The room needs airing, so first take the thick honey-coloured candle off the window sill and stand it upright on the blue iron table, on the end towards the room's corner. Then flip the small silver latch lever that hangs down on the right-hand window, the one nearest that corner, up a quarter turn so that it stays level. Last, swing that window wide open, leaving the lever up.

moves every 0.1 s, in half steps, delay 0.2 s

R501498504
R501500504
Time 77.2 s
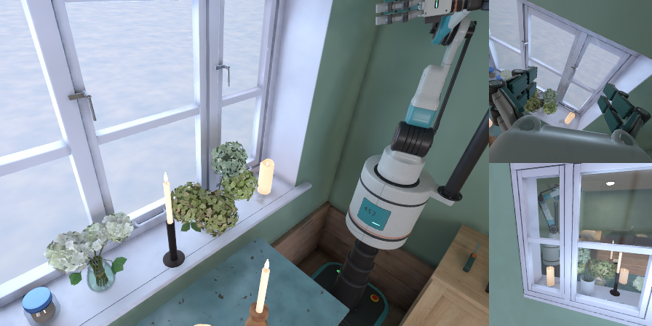C534 R590519477417526549548490587120e691538550

R501510504e500512500
R501522504e500526500
R501532504e499536498
R501540502e500540500
R501550502e501542502
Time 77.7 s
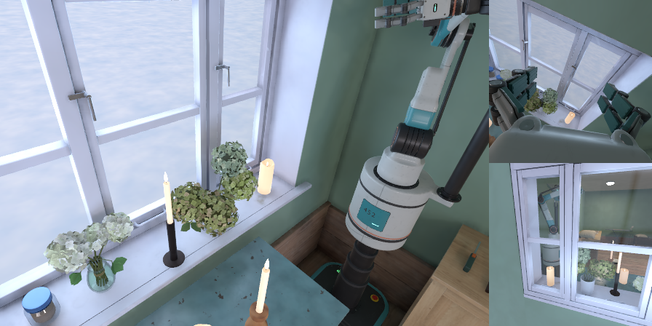C534 R590522477417526549548490587120e691541550

R501548504e501542504
R501540504e501540502
R501534504e499540498
R501536504e499540498
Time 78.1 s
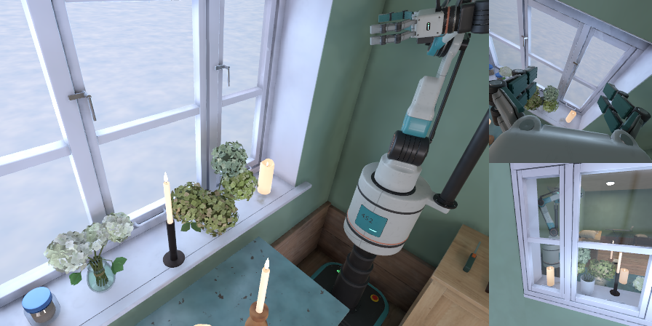C534 R590533477417526549548490587120e691550551

R501540504e500540500
R501538502e500540500
R501540502e500542500
R501540504e500542500
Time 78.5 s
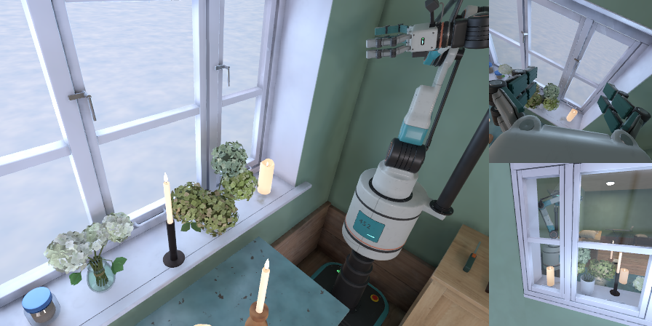C534 R590541477417526549548490587120e691559551

R501540504e500540500
R501534504e499538498
R501536504e500538500
R499536502e500538500
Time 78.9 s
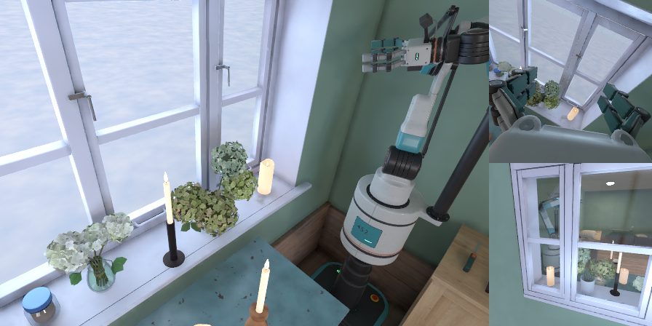C534 R590551477417526549548490587120e691568551

R499536502e499540498
R501538504e500542500
R501536504e500542500
R501526504e499540496
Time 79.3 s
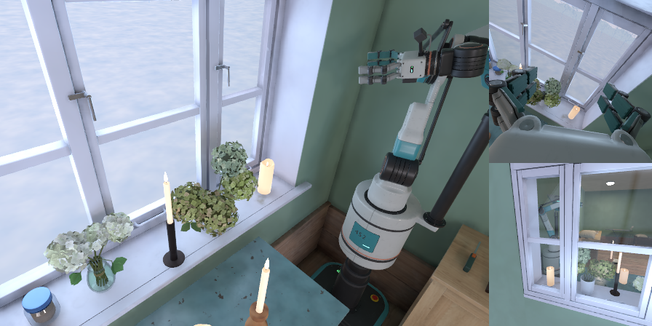C534 R590559477417526549548490587120e691577550

R501514502e499526496
hold
R501500504
hold
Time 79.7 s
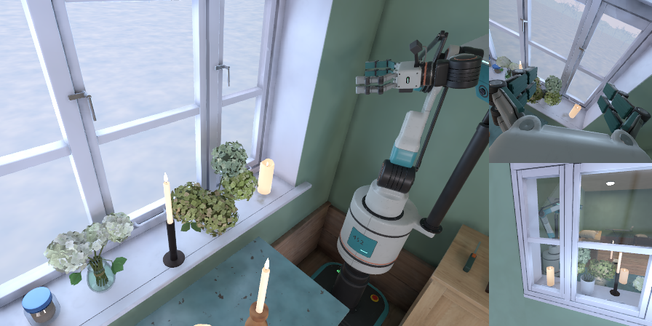C534 R590565477417526549548490587120e691585550

hold
hold
R496518507499502498500
R489540513499504498500
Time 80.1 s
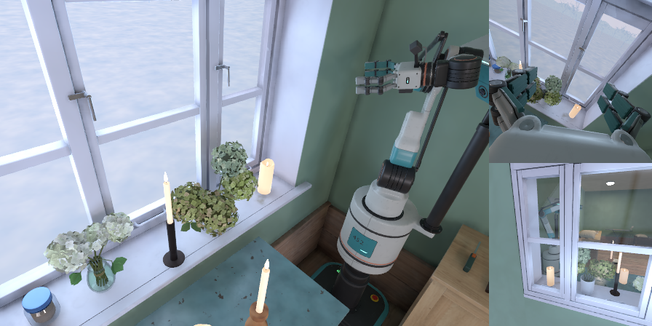C534 R590565477417526549548490587120e691585550

R481564522499508496500
R475584528498510494500
R472600531496510493500
R470608534496510493500
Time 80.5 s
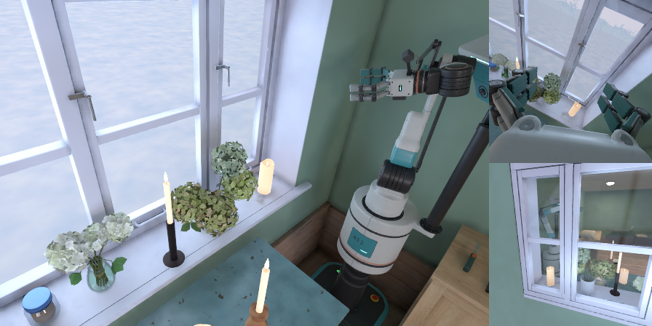C534 R588574479419528551551489586120e693585550

R470612532496510493500
R468612528496510493500
R468612526496510493500
R467614522495508491500
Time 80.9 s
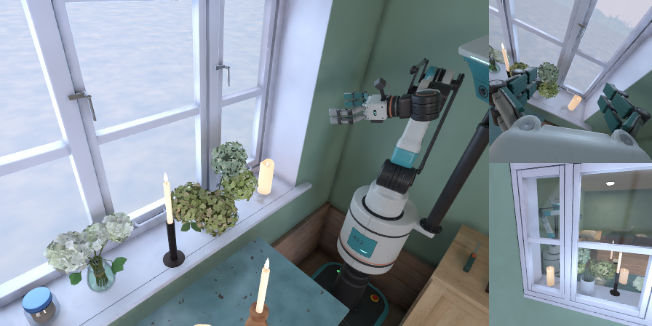C534 R581597486425532557557488582120e698586548

R468614518493506491500
R468614513494504493500
R468614505494502493500
R469614501494502493500
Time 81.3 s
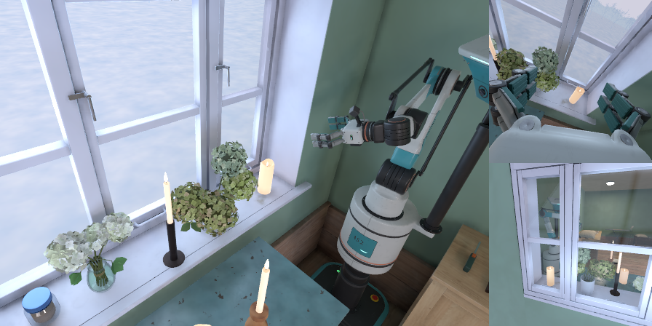C534 R573623491430537561562487578120e698583541

R471614494491498492500
R472614489491496492500
R475614486491496492500
R475614484491496492500
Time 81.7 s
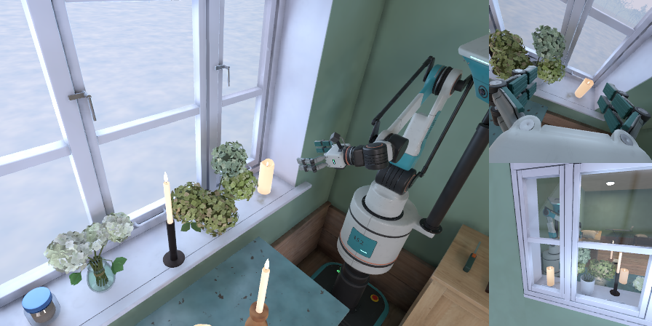C534 R566648491433542560562488578120e690579529

R478614488491494492500
R479614498490494493483
R481610520490500493500
R484602544490504493500
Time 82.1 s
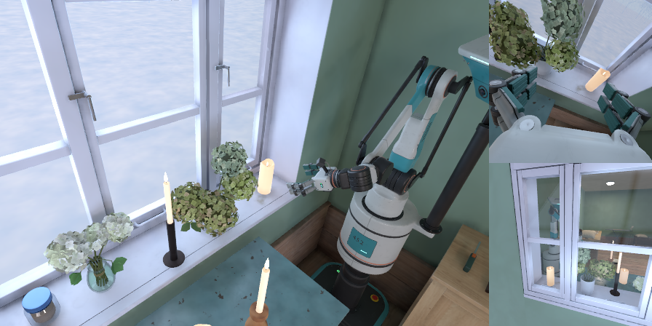C534 R560674487433548556559489580120e674577514

R488582572488510493500
R491562598488516493500
R495542612490522495500
R496530618493524496500
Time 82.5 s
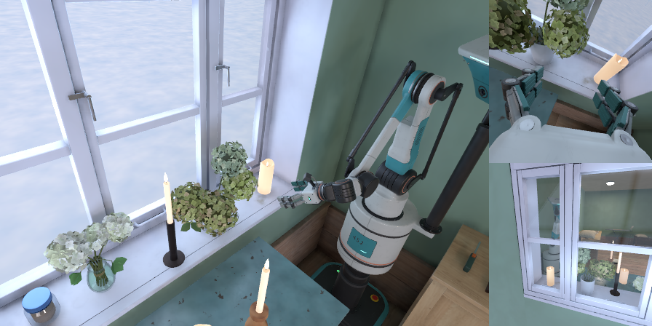C534 R556697496436555554560492579103e657579503

R497522620493524498500
R498516621494526500500
R498512621494528500500
R495510620494528500500
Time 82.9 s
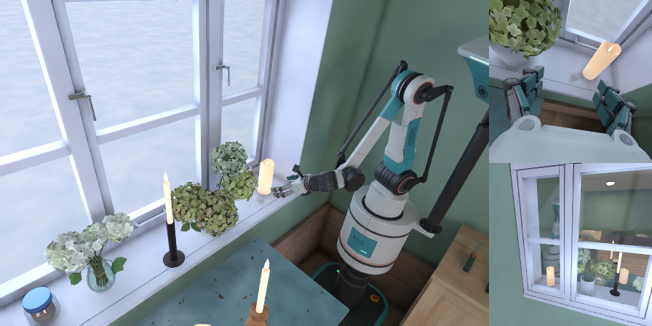C534 R554706522447560560572495569103e649580506

R490510611496524501500
R491508598496520501500
R492504573496516501500
R495502549498512501500
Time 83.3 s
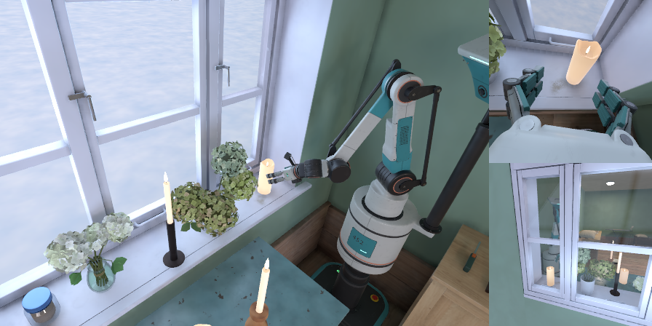C534 R552709547459563566584499554103e643582512

R498498523
hold
hold
R502496501
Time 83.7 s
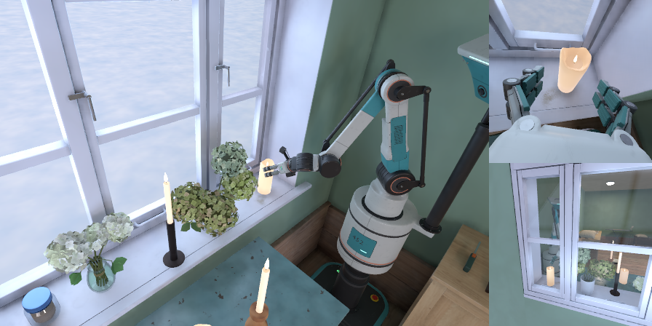C534 R551711559465565567589500546103e639583515

R501498504
R496510516
R490522532
R482534547
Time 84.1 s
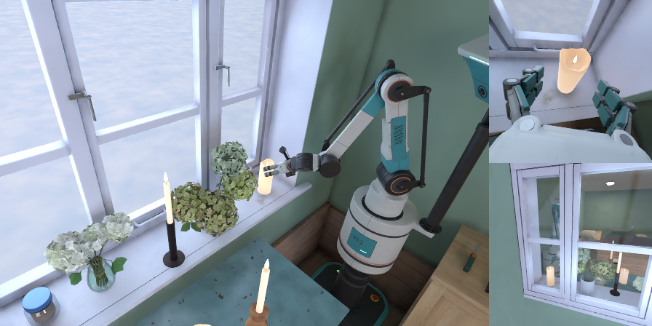C534 R551711559465565568589500546103e639583515

R478542554
R476546555
R477544550
R481536541
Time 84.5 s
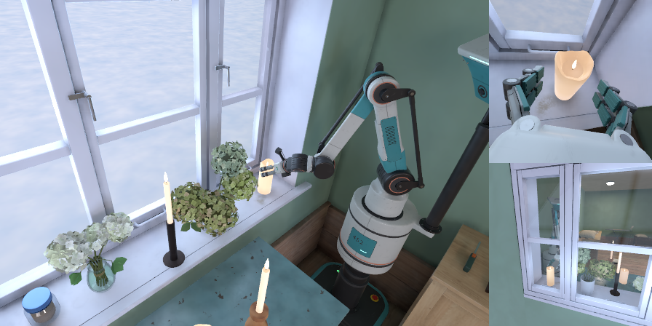C534 R547719569464564568589500546103e628588520

R488526531
R496512516
hold
hold
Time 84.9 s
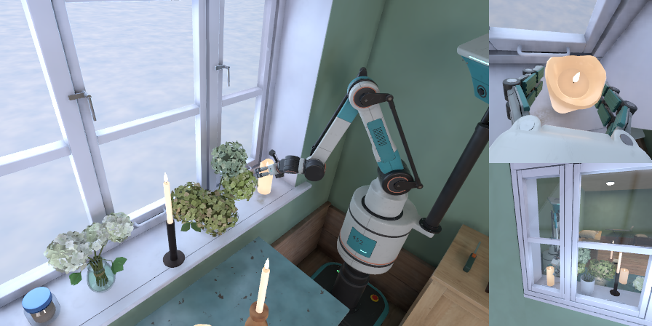C534 R542728578465564568589500546103e617595525

R502498499500500500460
R502498499500500500460
R502498499500500500460
R502496499500500500460
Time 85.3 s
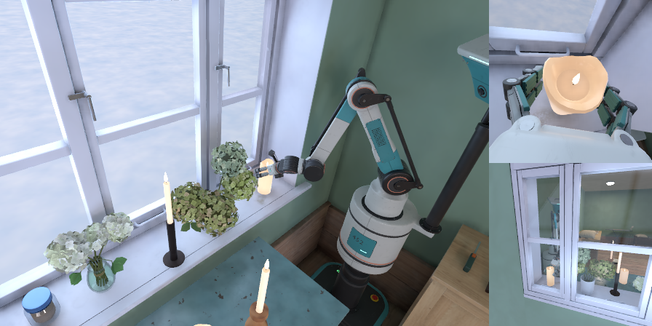C534 R542728579465564568589500546103e616595526

R502496501500500500460
R502496501501500502490
R502490501501500502490
R502478501500500500490
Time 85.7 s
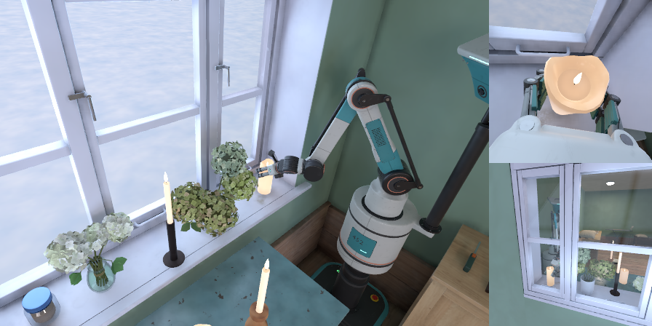C534 R541728578465565568589500546073e616595526

R504470499
R506466498
R504470499
hold
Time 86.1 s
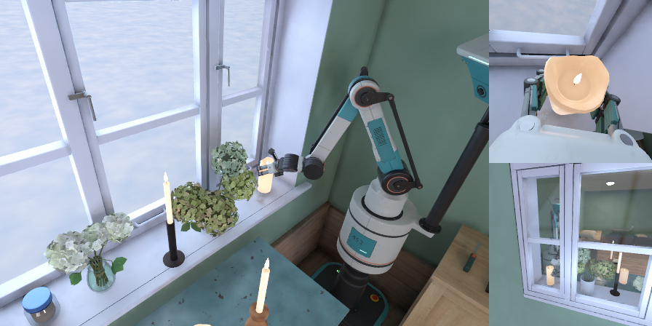C534 R541725579465565568589500546073e619593525

hold
hold
hold
hold
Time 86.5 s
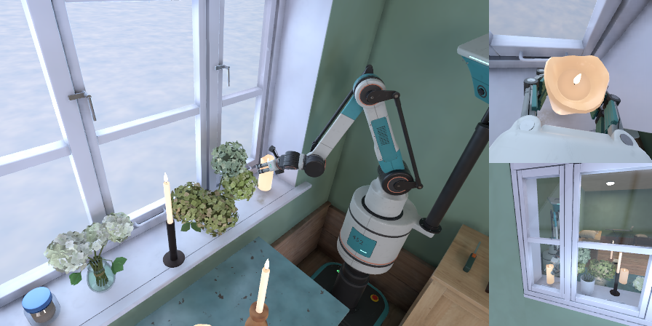C534 R541722579465565568589500546073e622591525

R506490498
hold
hold
hold
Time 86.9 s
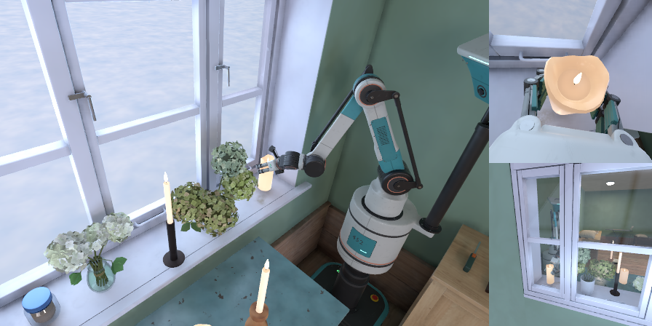C534 R542722579465565568589500546073e623591525

R507494479
R510492455500498500500
R511492428500496500500
R512492411500496500500
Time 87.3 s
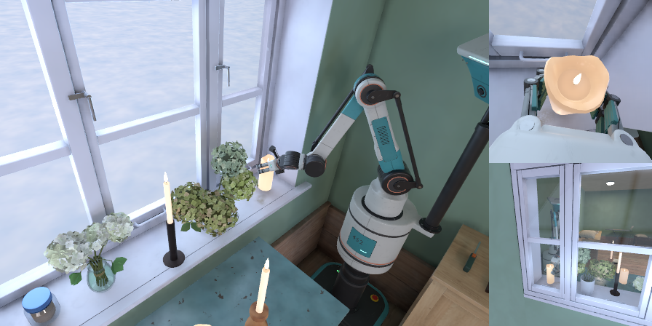C534 R542722577465565568589500546073e623591524

R513492401500494500500
R514492396498494501500
R513494394498494501500
R509496395500492500500
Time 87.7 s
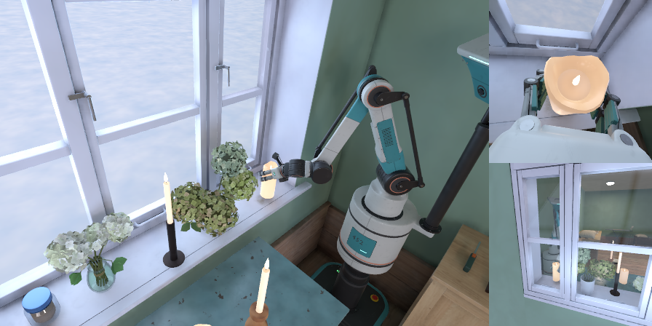C534 R544721559463564567587500549073e625589515

R507500394500492500500
R505502394500492500500
R501504394498492501500
R499506394498490501500
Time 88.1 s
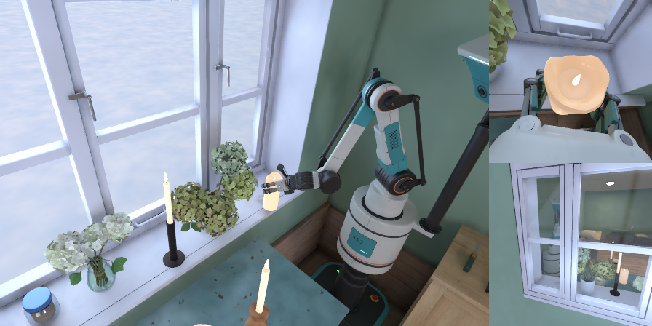C534 R546721535459564565584500554073e626589505

R497508395500490500500
R493512396500490500500
R491514396498488499500
R491516396498488499500
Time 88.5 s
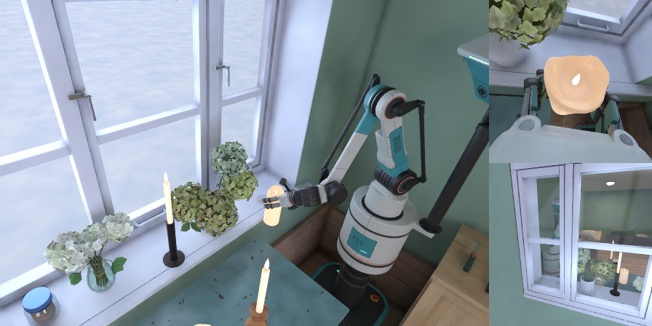C534 R545723512454564562581500559073e625591494

R489518397500488500500
R487520396500486500500
R485520398498486501500
R486520400498488501500
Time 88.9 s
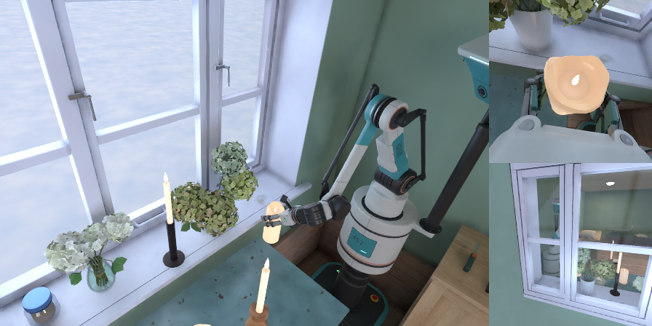C534 R543728489449564558575500566073e623596483

R486522400500488500500
R485524398500486500500
R485524398498486499500
R486522400498486499500
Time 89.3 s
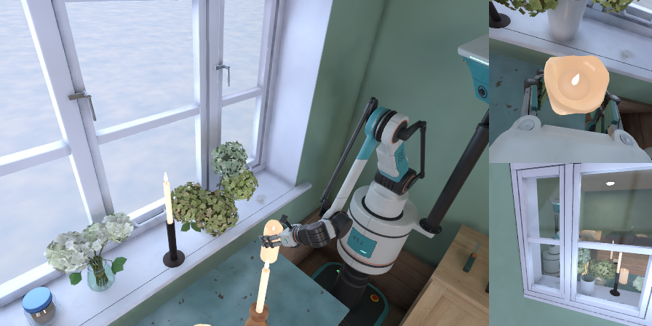C534 R539733467444564553569500573073e621603471

R484522401500486500500
R484524403500486500500
R487528420498490501500
R492534442498492501500
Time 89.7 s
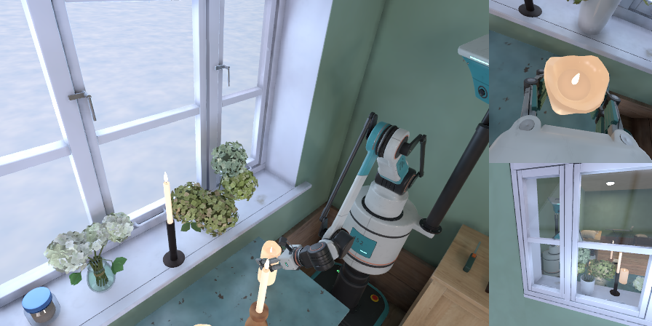C534 R536740444439564547561500579073e620611460

R496534470
R499526490
R502512499
hold
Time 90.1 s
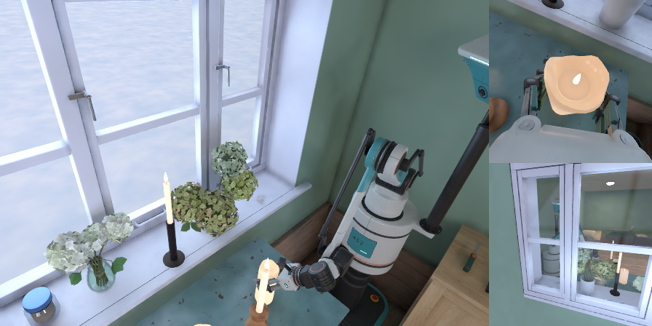C534 R533748430436564543556500583073e618619452

R501500502
hold
R501502502500500500535
hold
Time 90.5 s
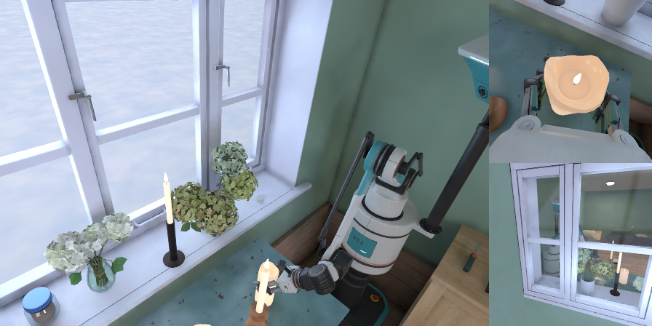C534 R533750430436564543556500583073e617621451

hold
hold
hold
hold
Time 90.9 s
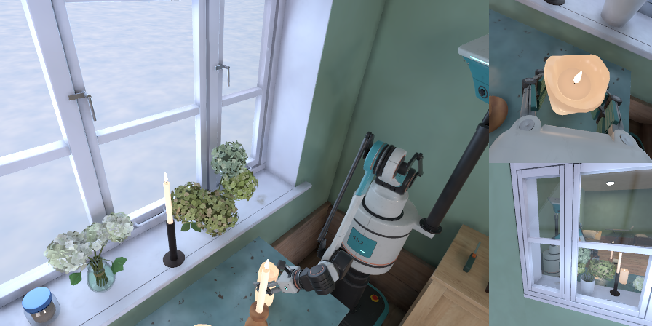C534 R533750430436564543556500583083e617621451

hold
hold
hold
R499498504
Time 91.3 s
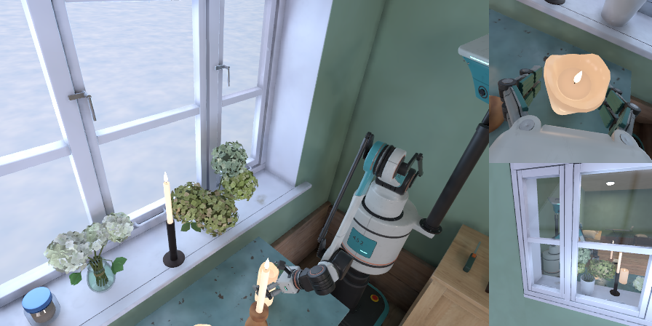C534 R533750430436564543556500583108e617621451

R497498505
hold
hold
hold
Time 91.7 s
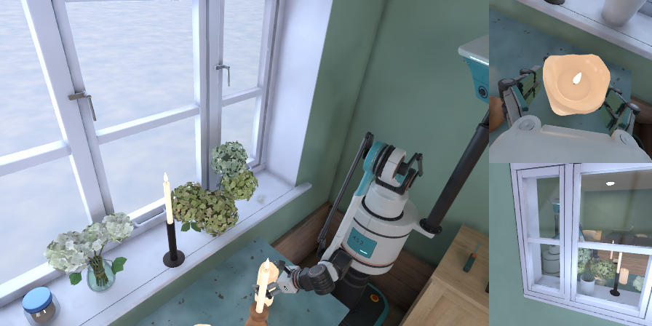C534 R533750430436564543556500583108e617621451

R504476499
R510450497
R515430494
R517420493
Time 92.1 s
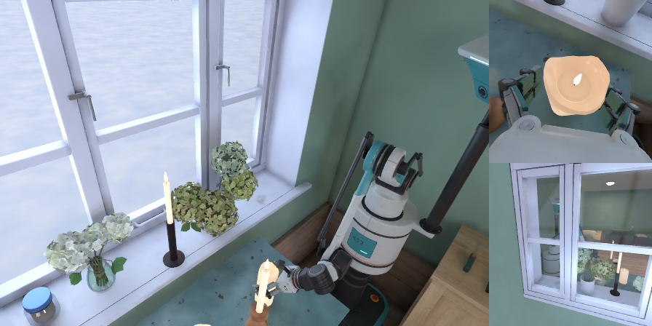C534 R533748430436564543556500583108e618620452

R513410501500502500500
R503402512500506500500
R489396534498512501500
R474394555498516501500
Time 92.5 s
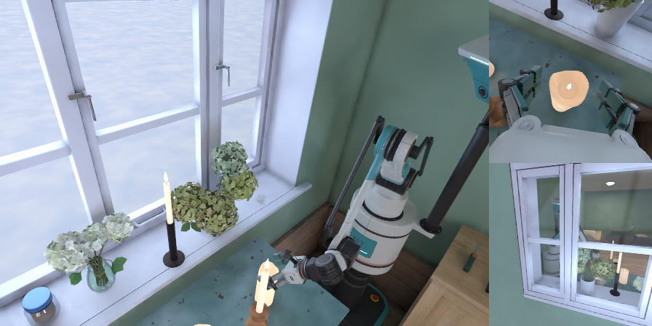C534 R536732429437564543556500583108e625608458

R468394570501518502500
R469396573502520501500
R470398577501520502500
R471398579501518502500
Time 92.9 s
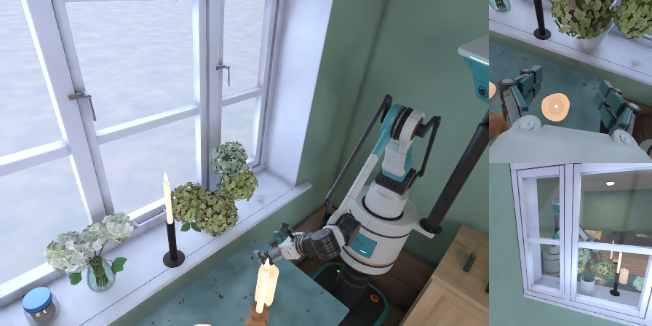C534 R532709439442565549565500576108e632596472

R471400581502516501500
R469402582502514501500
R470404584501514502500
R471404586501514502460
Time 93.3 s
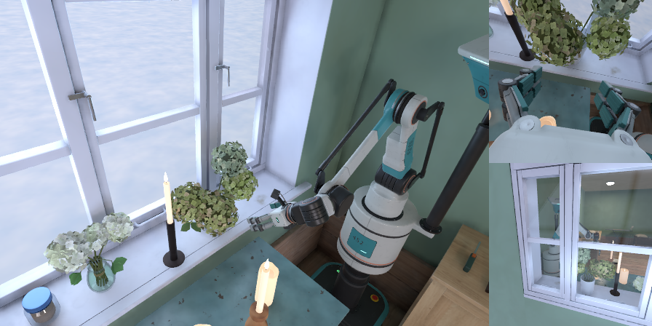C534 R526687455450565557575500566108e637588484

R471404586502512501460
R472404583502510501460
R472406585502510501460
R471406587501510502474
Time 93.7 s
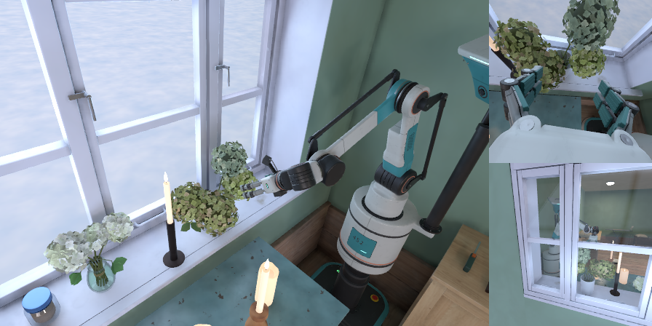C534 R519667473456565562581500558099e642584494

R471406586501508504500
R472406585503508503500
R473406587502508501500
R473406587502508501500
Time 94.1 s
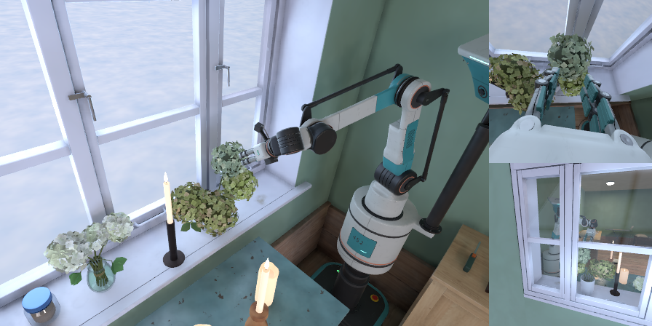C534 R513646491460565564585500552050e646582501

R473406587502508501500
R472406585502508501500
R471406586501506502500
R473406587501506502500
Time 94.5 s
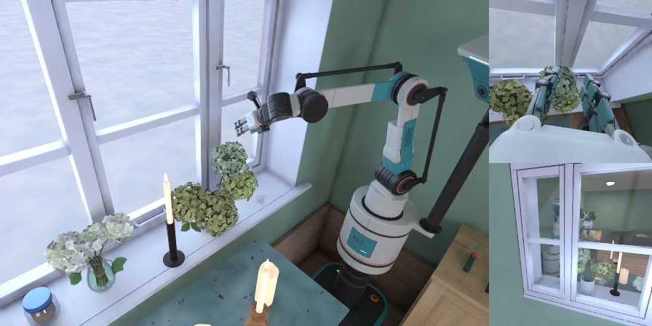C534 R506626510464565567588500547050e645582505

R475408586502508501500
R472408585502508501500
R472410583502508501500
R477416578502506501500
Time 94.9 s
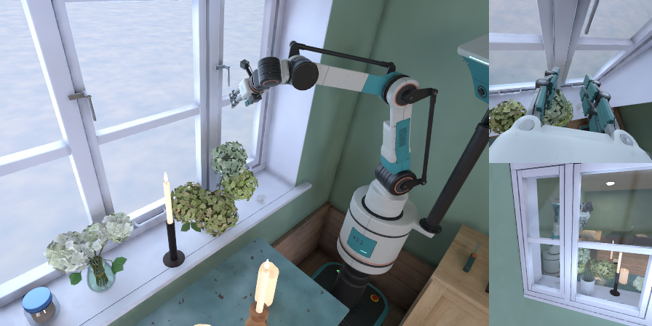C534 R500606528468565569591500542050e638584508

R484434561503504503500
R491456540503504503500
R497476520
hold
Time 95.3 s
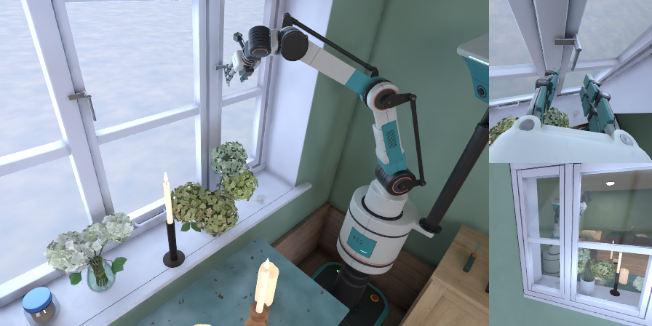C534 R495590544472565570593500538050e625589510

R502496501
hold
R503500503500500500486
R500508515
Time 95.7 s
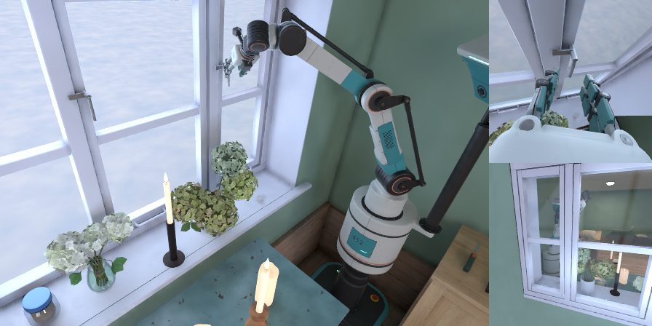C534 R494587547472565571593500537050e622591510

R497516526
R494526537
R490534545
R489536547
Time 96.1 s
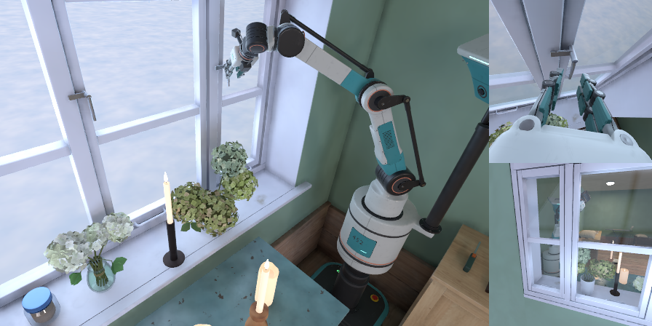C534 R493589550472565571593500536036e622591511

R489532543
R493526533
R495518524
R499508513
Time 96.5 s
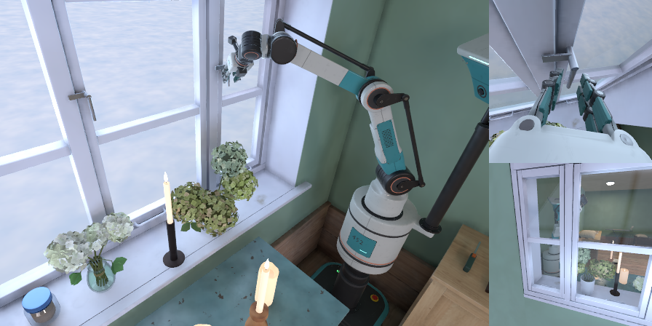C534 R490597560472565571593500537036e623590515

hold
hold
R504496499500500500464
hold
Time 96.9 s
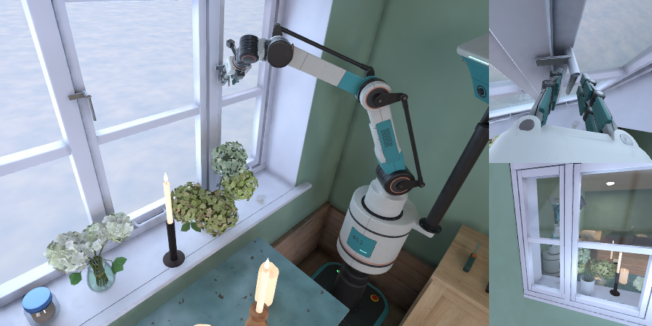C534 R488601563472565571593500537036e623590516

hold
hold
hold
hold
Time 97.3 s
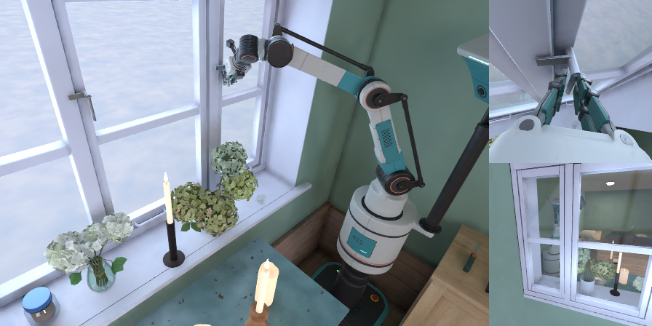C534 R488601563472565571593500537011e623591516

hold
hold
hold
hold
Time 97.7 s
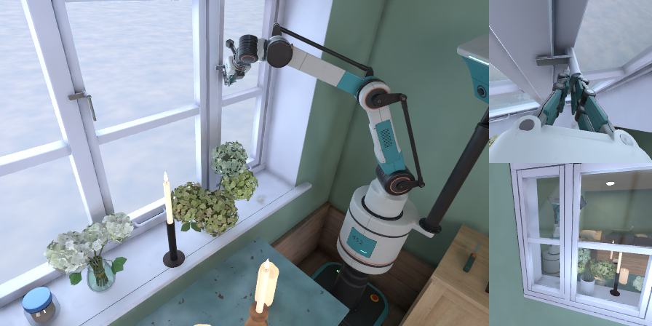C534 R488601563473565571593498537010e622591516

R508496498
R510494497
hold
hold
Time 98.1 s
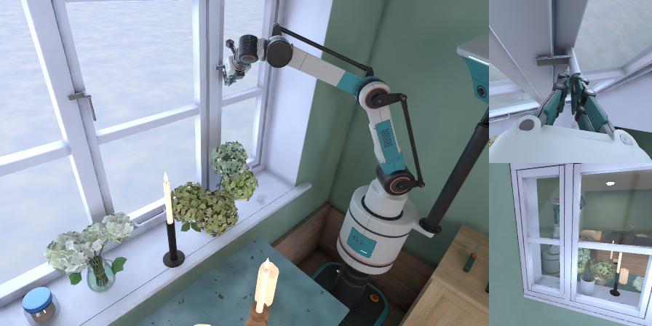C534 R488601563473565571593498537010e622591516

R512494499505500496500
R515494502513500488500
R518494505520500482500
R519492507524500476500
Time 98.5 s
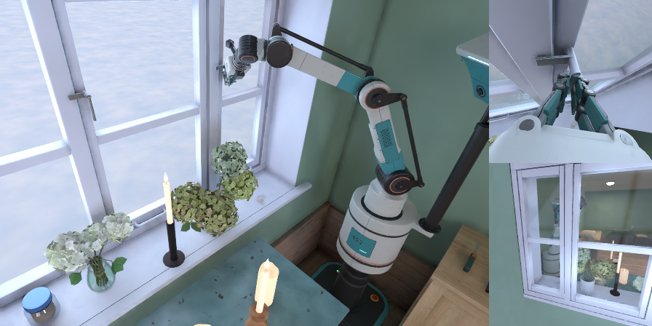C534 R488601563474564572593496537010e623591515

R519492507526500474500
R519492507526500474500
R519490507526500474500
R519490507526500474500
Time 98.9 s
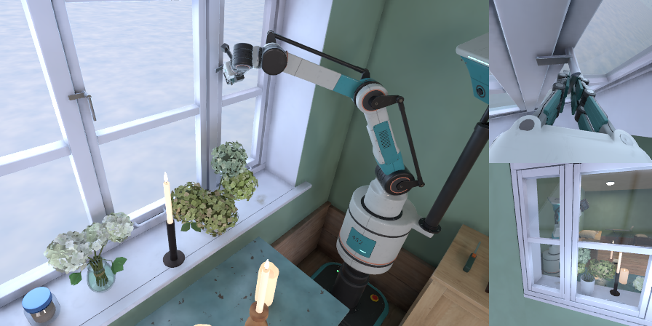C534 R490600565484554583590474535010e619592514

R518488505526500474500
R516488506526500474500
R516488506526500474500
R516486506526500474500
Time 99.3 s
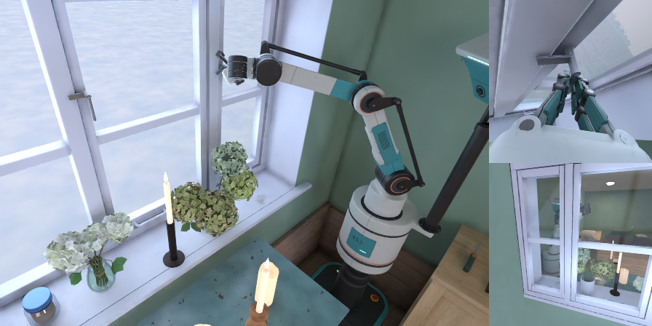C534 R492599567493539592582450527010e617594513

R516486504524502474500
R516486504526502474500
R516484504526500474500
R514484504526500474500
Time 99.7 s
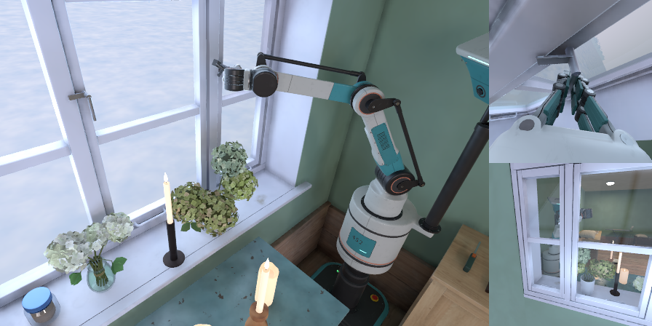C534 R494597568499521598570431516010e616595512

R513484502526502474500
R513482502526502474500
R511482501526502474500
R511482501526500474500
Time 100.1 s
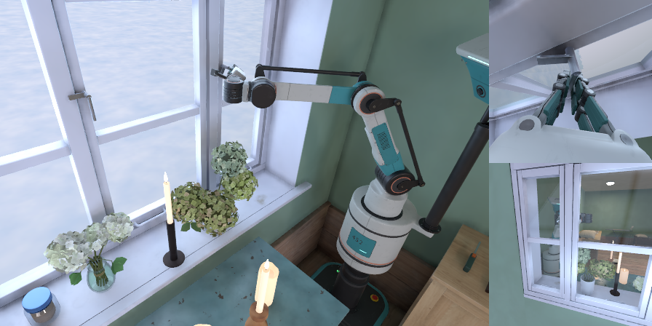C534 R495595569502501600555416500010e617594512

R511482501524500474500
R510482499524502474500
R508484500521502477500
R508486498516500483500
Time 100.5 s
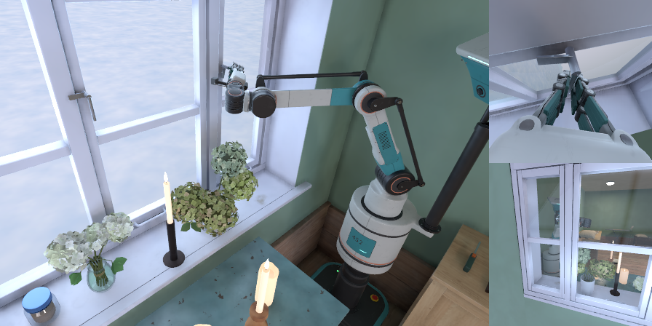C534 R496592570500482598537409483010e618593512

R508490498510500491500
hold
hold
R508494498500502500525
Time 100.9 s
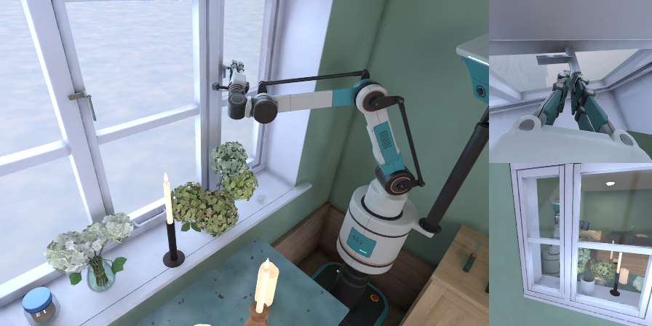C534 R496590570497470595525407472010e619593513

hold
hold
hold
hold
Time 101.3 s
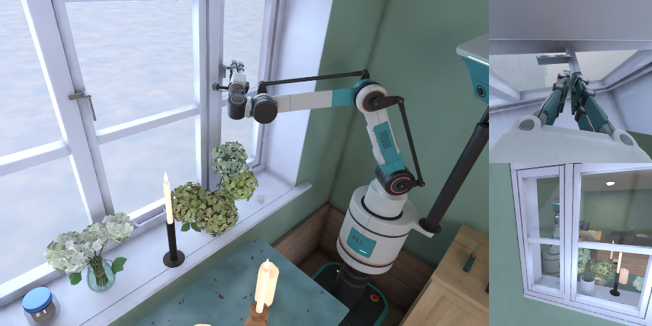C534 R496590570497470595524407472012e619593513

hold
hold
hold
R505502480
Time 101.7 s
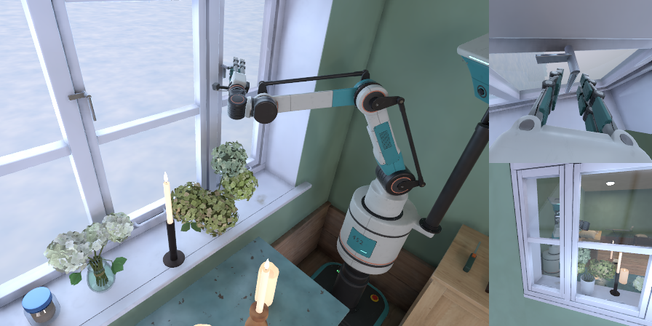C534 R496590570497470595524407472035e619593513

R507512459499498502500
R512528440490498509500
R523542441481500520500
R530550473470500532500
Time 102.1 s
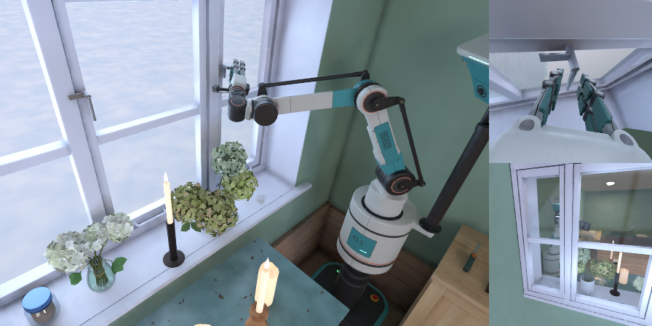C534 R497592565497471596525407472035e619593511

R534552511460500541464
R539552535455500544500
R538552537455500544500
R537552533455500544500
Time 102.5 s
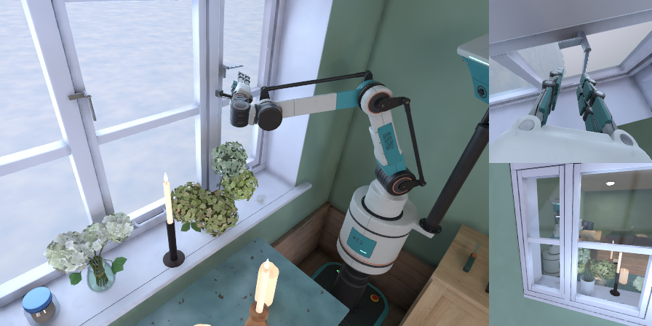C534 R502603559501491600545411492035e622591509

R536550531453500547500
R536550531453498547500
R539550533455498544500
R537550533455498544500
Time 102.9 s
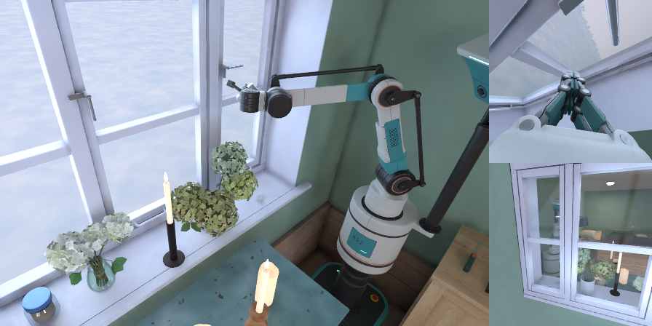C534 R509615567497525597573434519000e632586512

R535550534455498544500
R529546535456498544500
R519540538461498538500
R501526539474500524500
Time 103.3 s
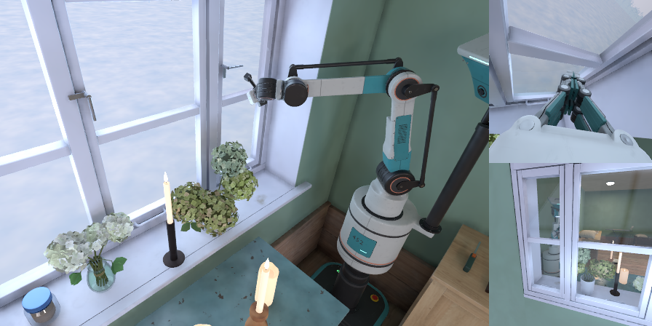C534 R516627574483553583589472536000e648580516

R483512540485500513500
R473502535
R475498530
R479496527501500502500
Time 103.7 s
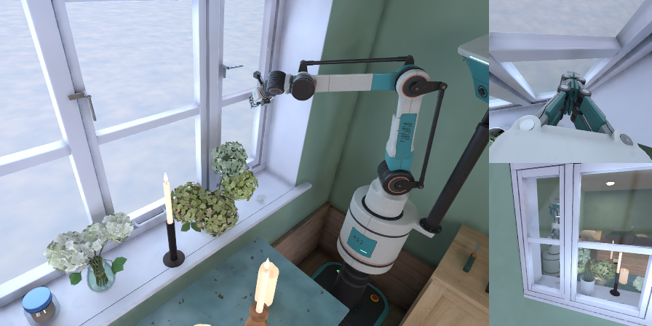C534 R516634583470564571592499540000e653579518

R477494528
R473496529500502500500
R467498528502504499500
R458498541502504501500
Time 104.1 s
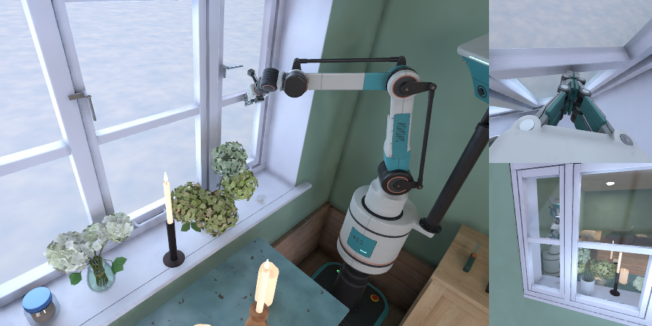C534 R510634589470565570592500540000e647581520

R456498548501506502500
R457498554500506500500
R462498557500506500500
R469496557500506500500
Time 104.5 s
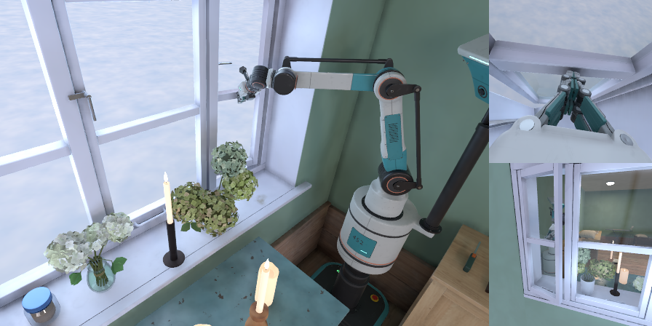C534 R501634597472564571593500536000e636585524

R473496558501508502500
R478496562501508502500
R483496563502506499500
R489496562502506499500
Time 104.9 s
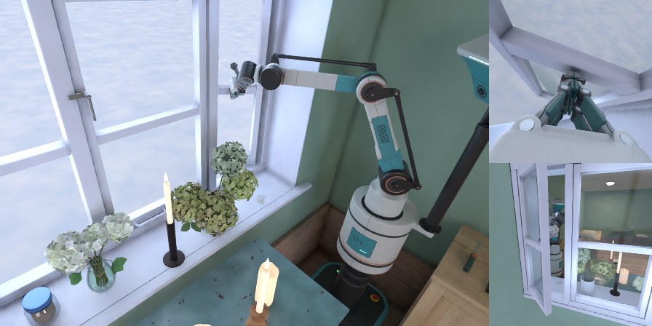C534 R492634609476565572595500531000e624591529

R493496554501506502500
R498496544501504502500
R502496537500504500500
R504496534500504500500
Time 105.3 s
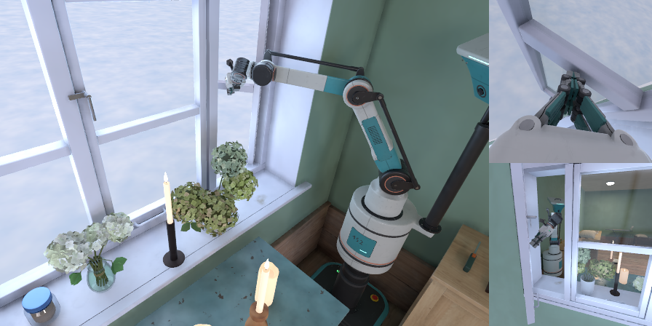C534 R489634622480565574596500526000e616597535

R504496534
R506498536502502501500
R507498533502504501500
R506496519
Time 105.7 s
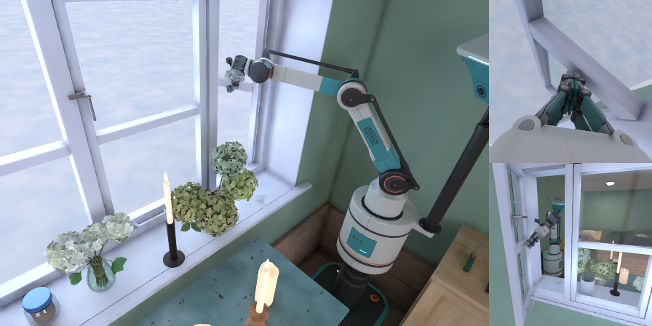C534 R488634630482565574597500524000e613600539

R504496507
hold
hold
hold
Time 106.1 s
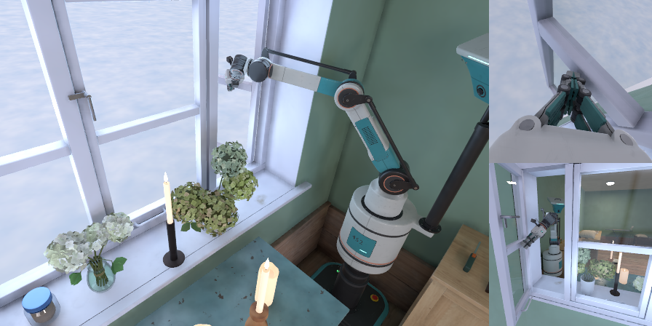C534 R489634635483564575598500522000e612602540

hold
hold
R502498499
hold
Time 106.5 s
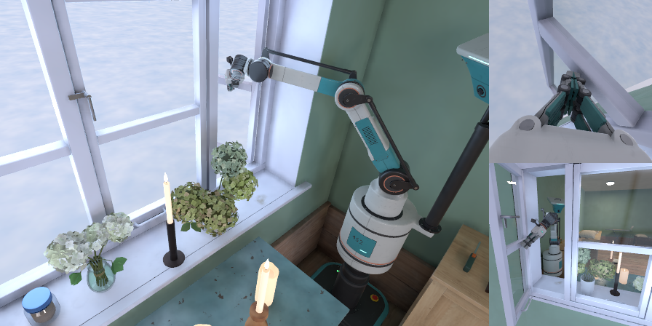C534 R489634634483564575598500522000e612602540

hold
R504496499
hold
R505494490
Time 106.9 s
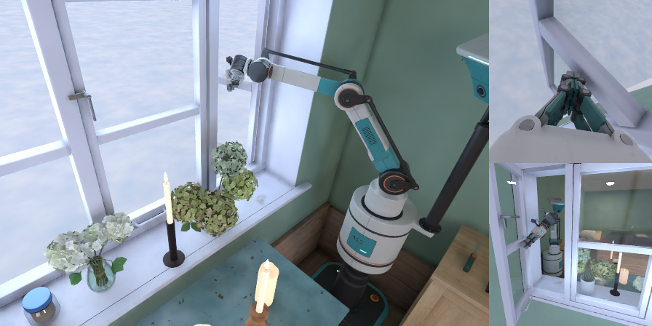C534 R489634634483564575598500522000e612602540

R506490471
R505484446
R506478421
R511474407500498500540
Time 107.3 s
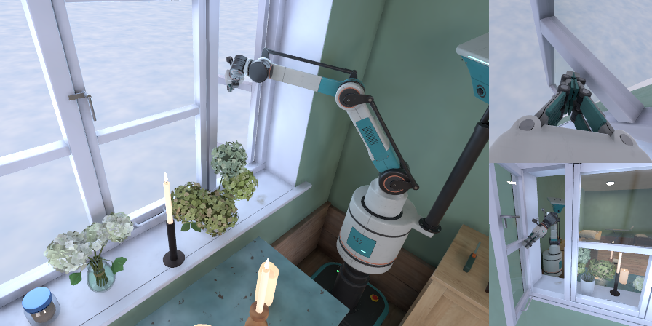C534 R489634632483564575598500522000e613601539

R518472405500498500540
R530470408500496500540
R539466410500492500540
R548464413500490500540
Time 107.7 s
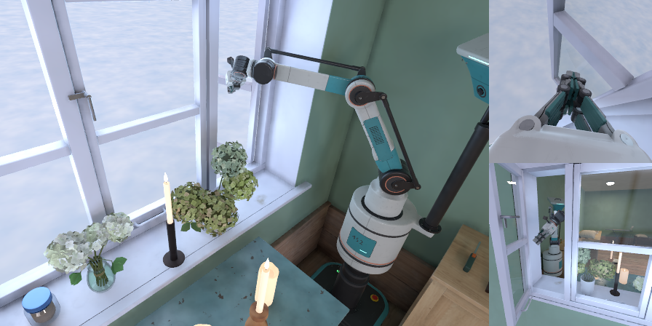C534 R491629612482564575597500523005e619594531

R553462418500490500540
R559462423500488500540
R562462426500486500540
R562462426502486501500
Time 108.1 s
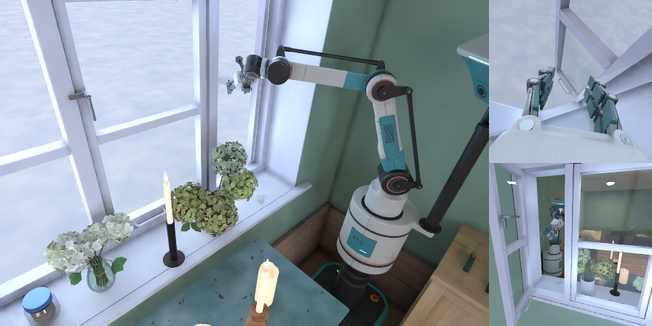C534 R500622593477563574595500530080e634585523

R559464429502488501500
R549470440500490500500
R536478458500492500500
R522486477
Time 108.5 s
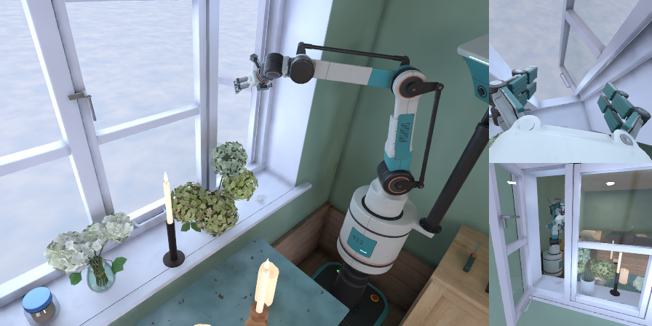C534 R513614577469562572592500540120e653579517

R512492490
hold
hold
hold
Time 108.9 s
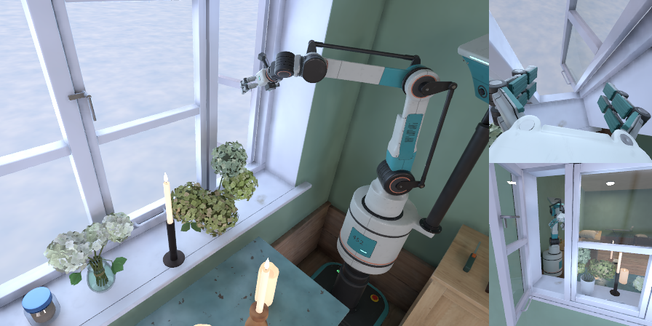C534 R518612570466561571590500543120e660578516

hold
R504496501
hold
R504496501
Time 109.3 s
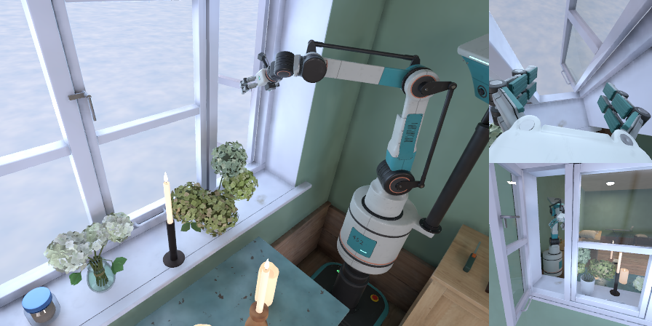C534 R517612570466562571590500543120e660578516

hold
hold
hold
hold
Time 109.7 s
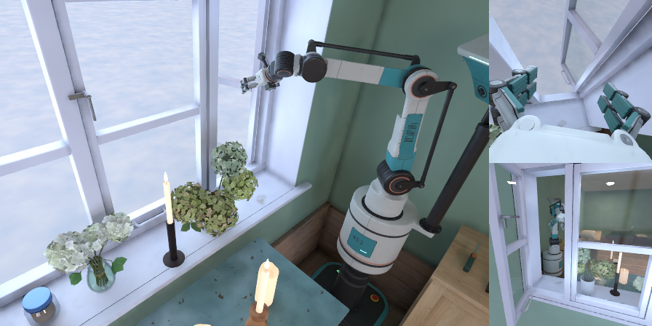C534 R518611571466562571590500543120e660578516

hold
hold
hold
hold
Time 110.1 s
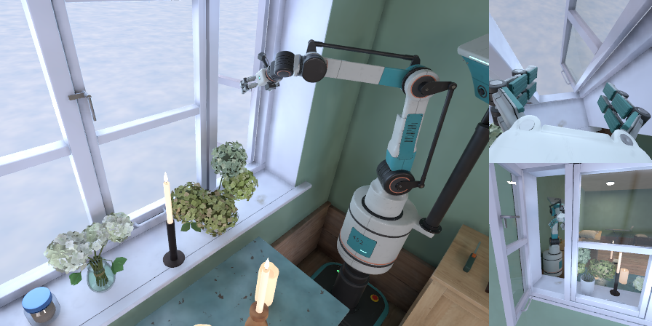C534 R518611571466562571590500543120e660578516

hold
hold
hold
hold
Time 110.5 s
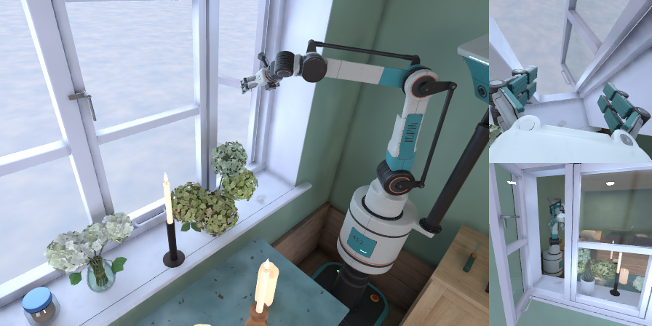C534 R518611571466562571590500543120e660578516

hold
hold
hold
hold
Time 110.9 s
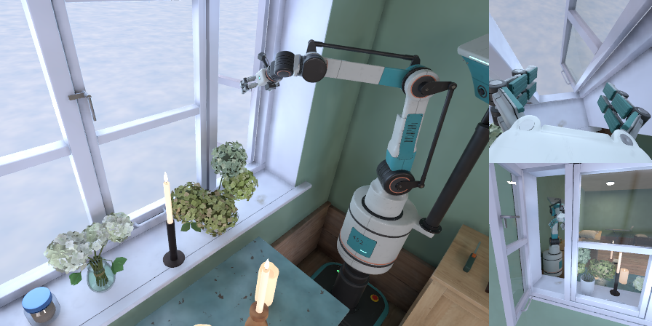C534 R518611571466562571590500543120e660578516

done
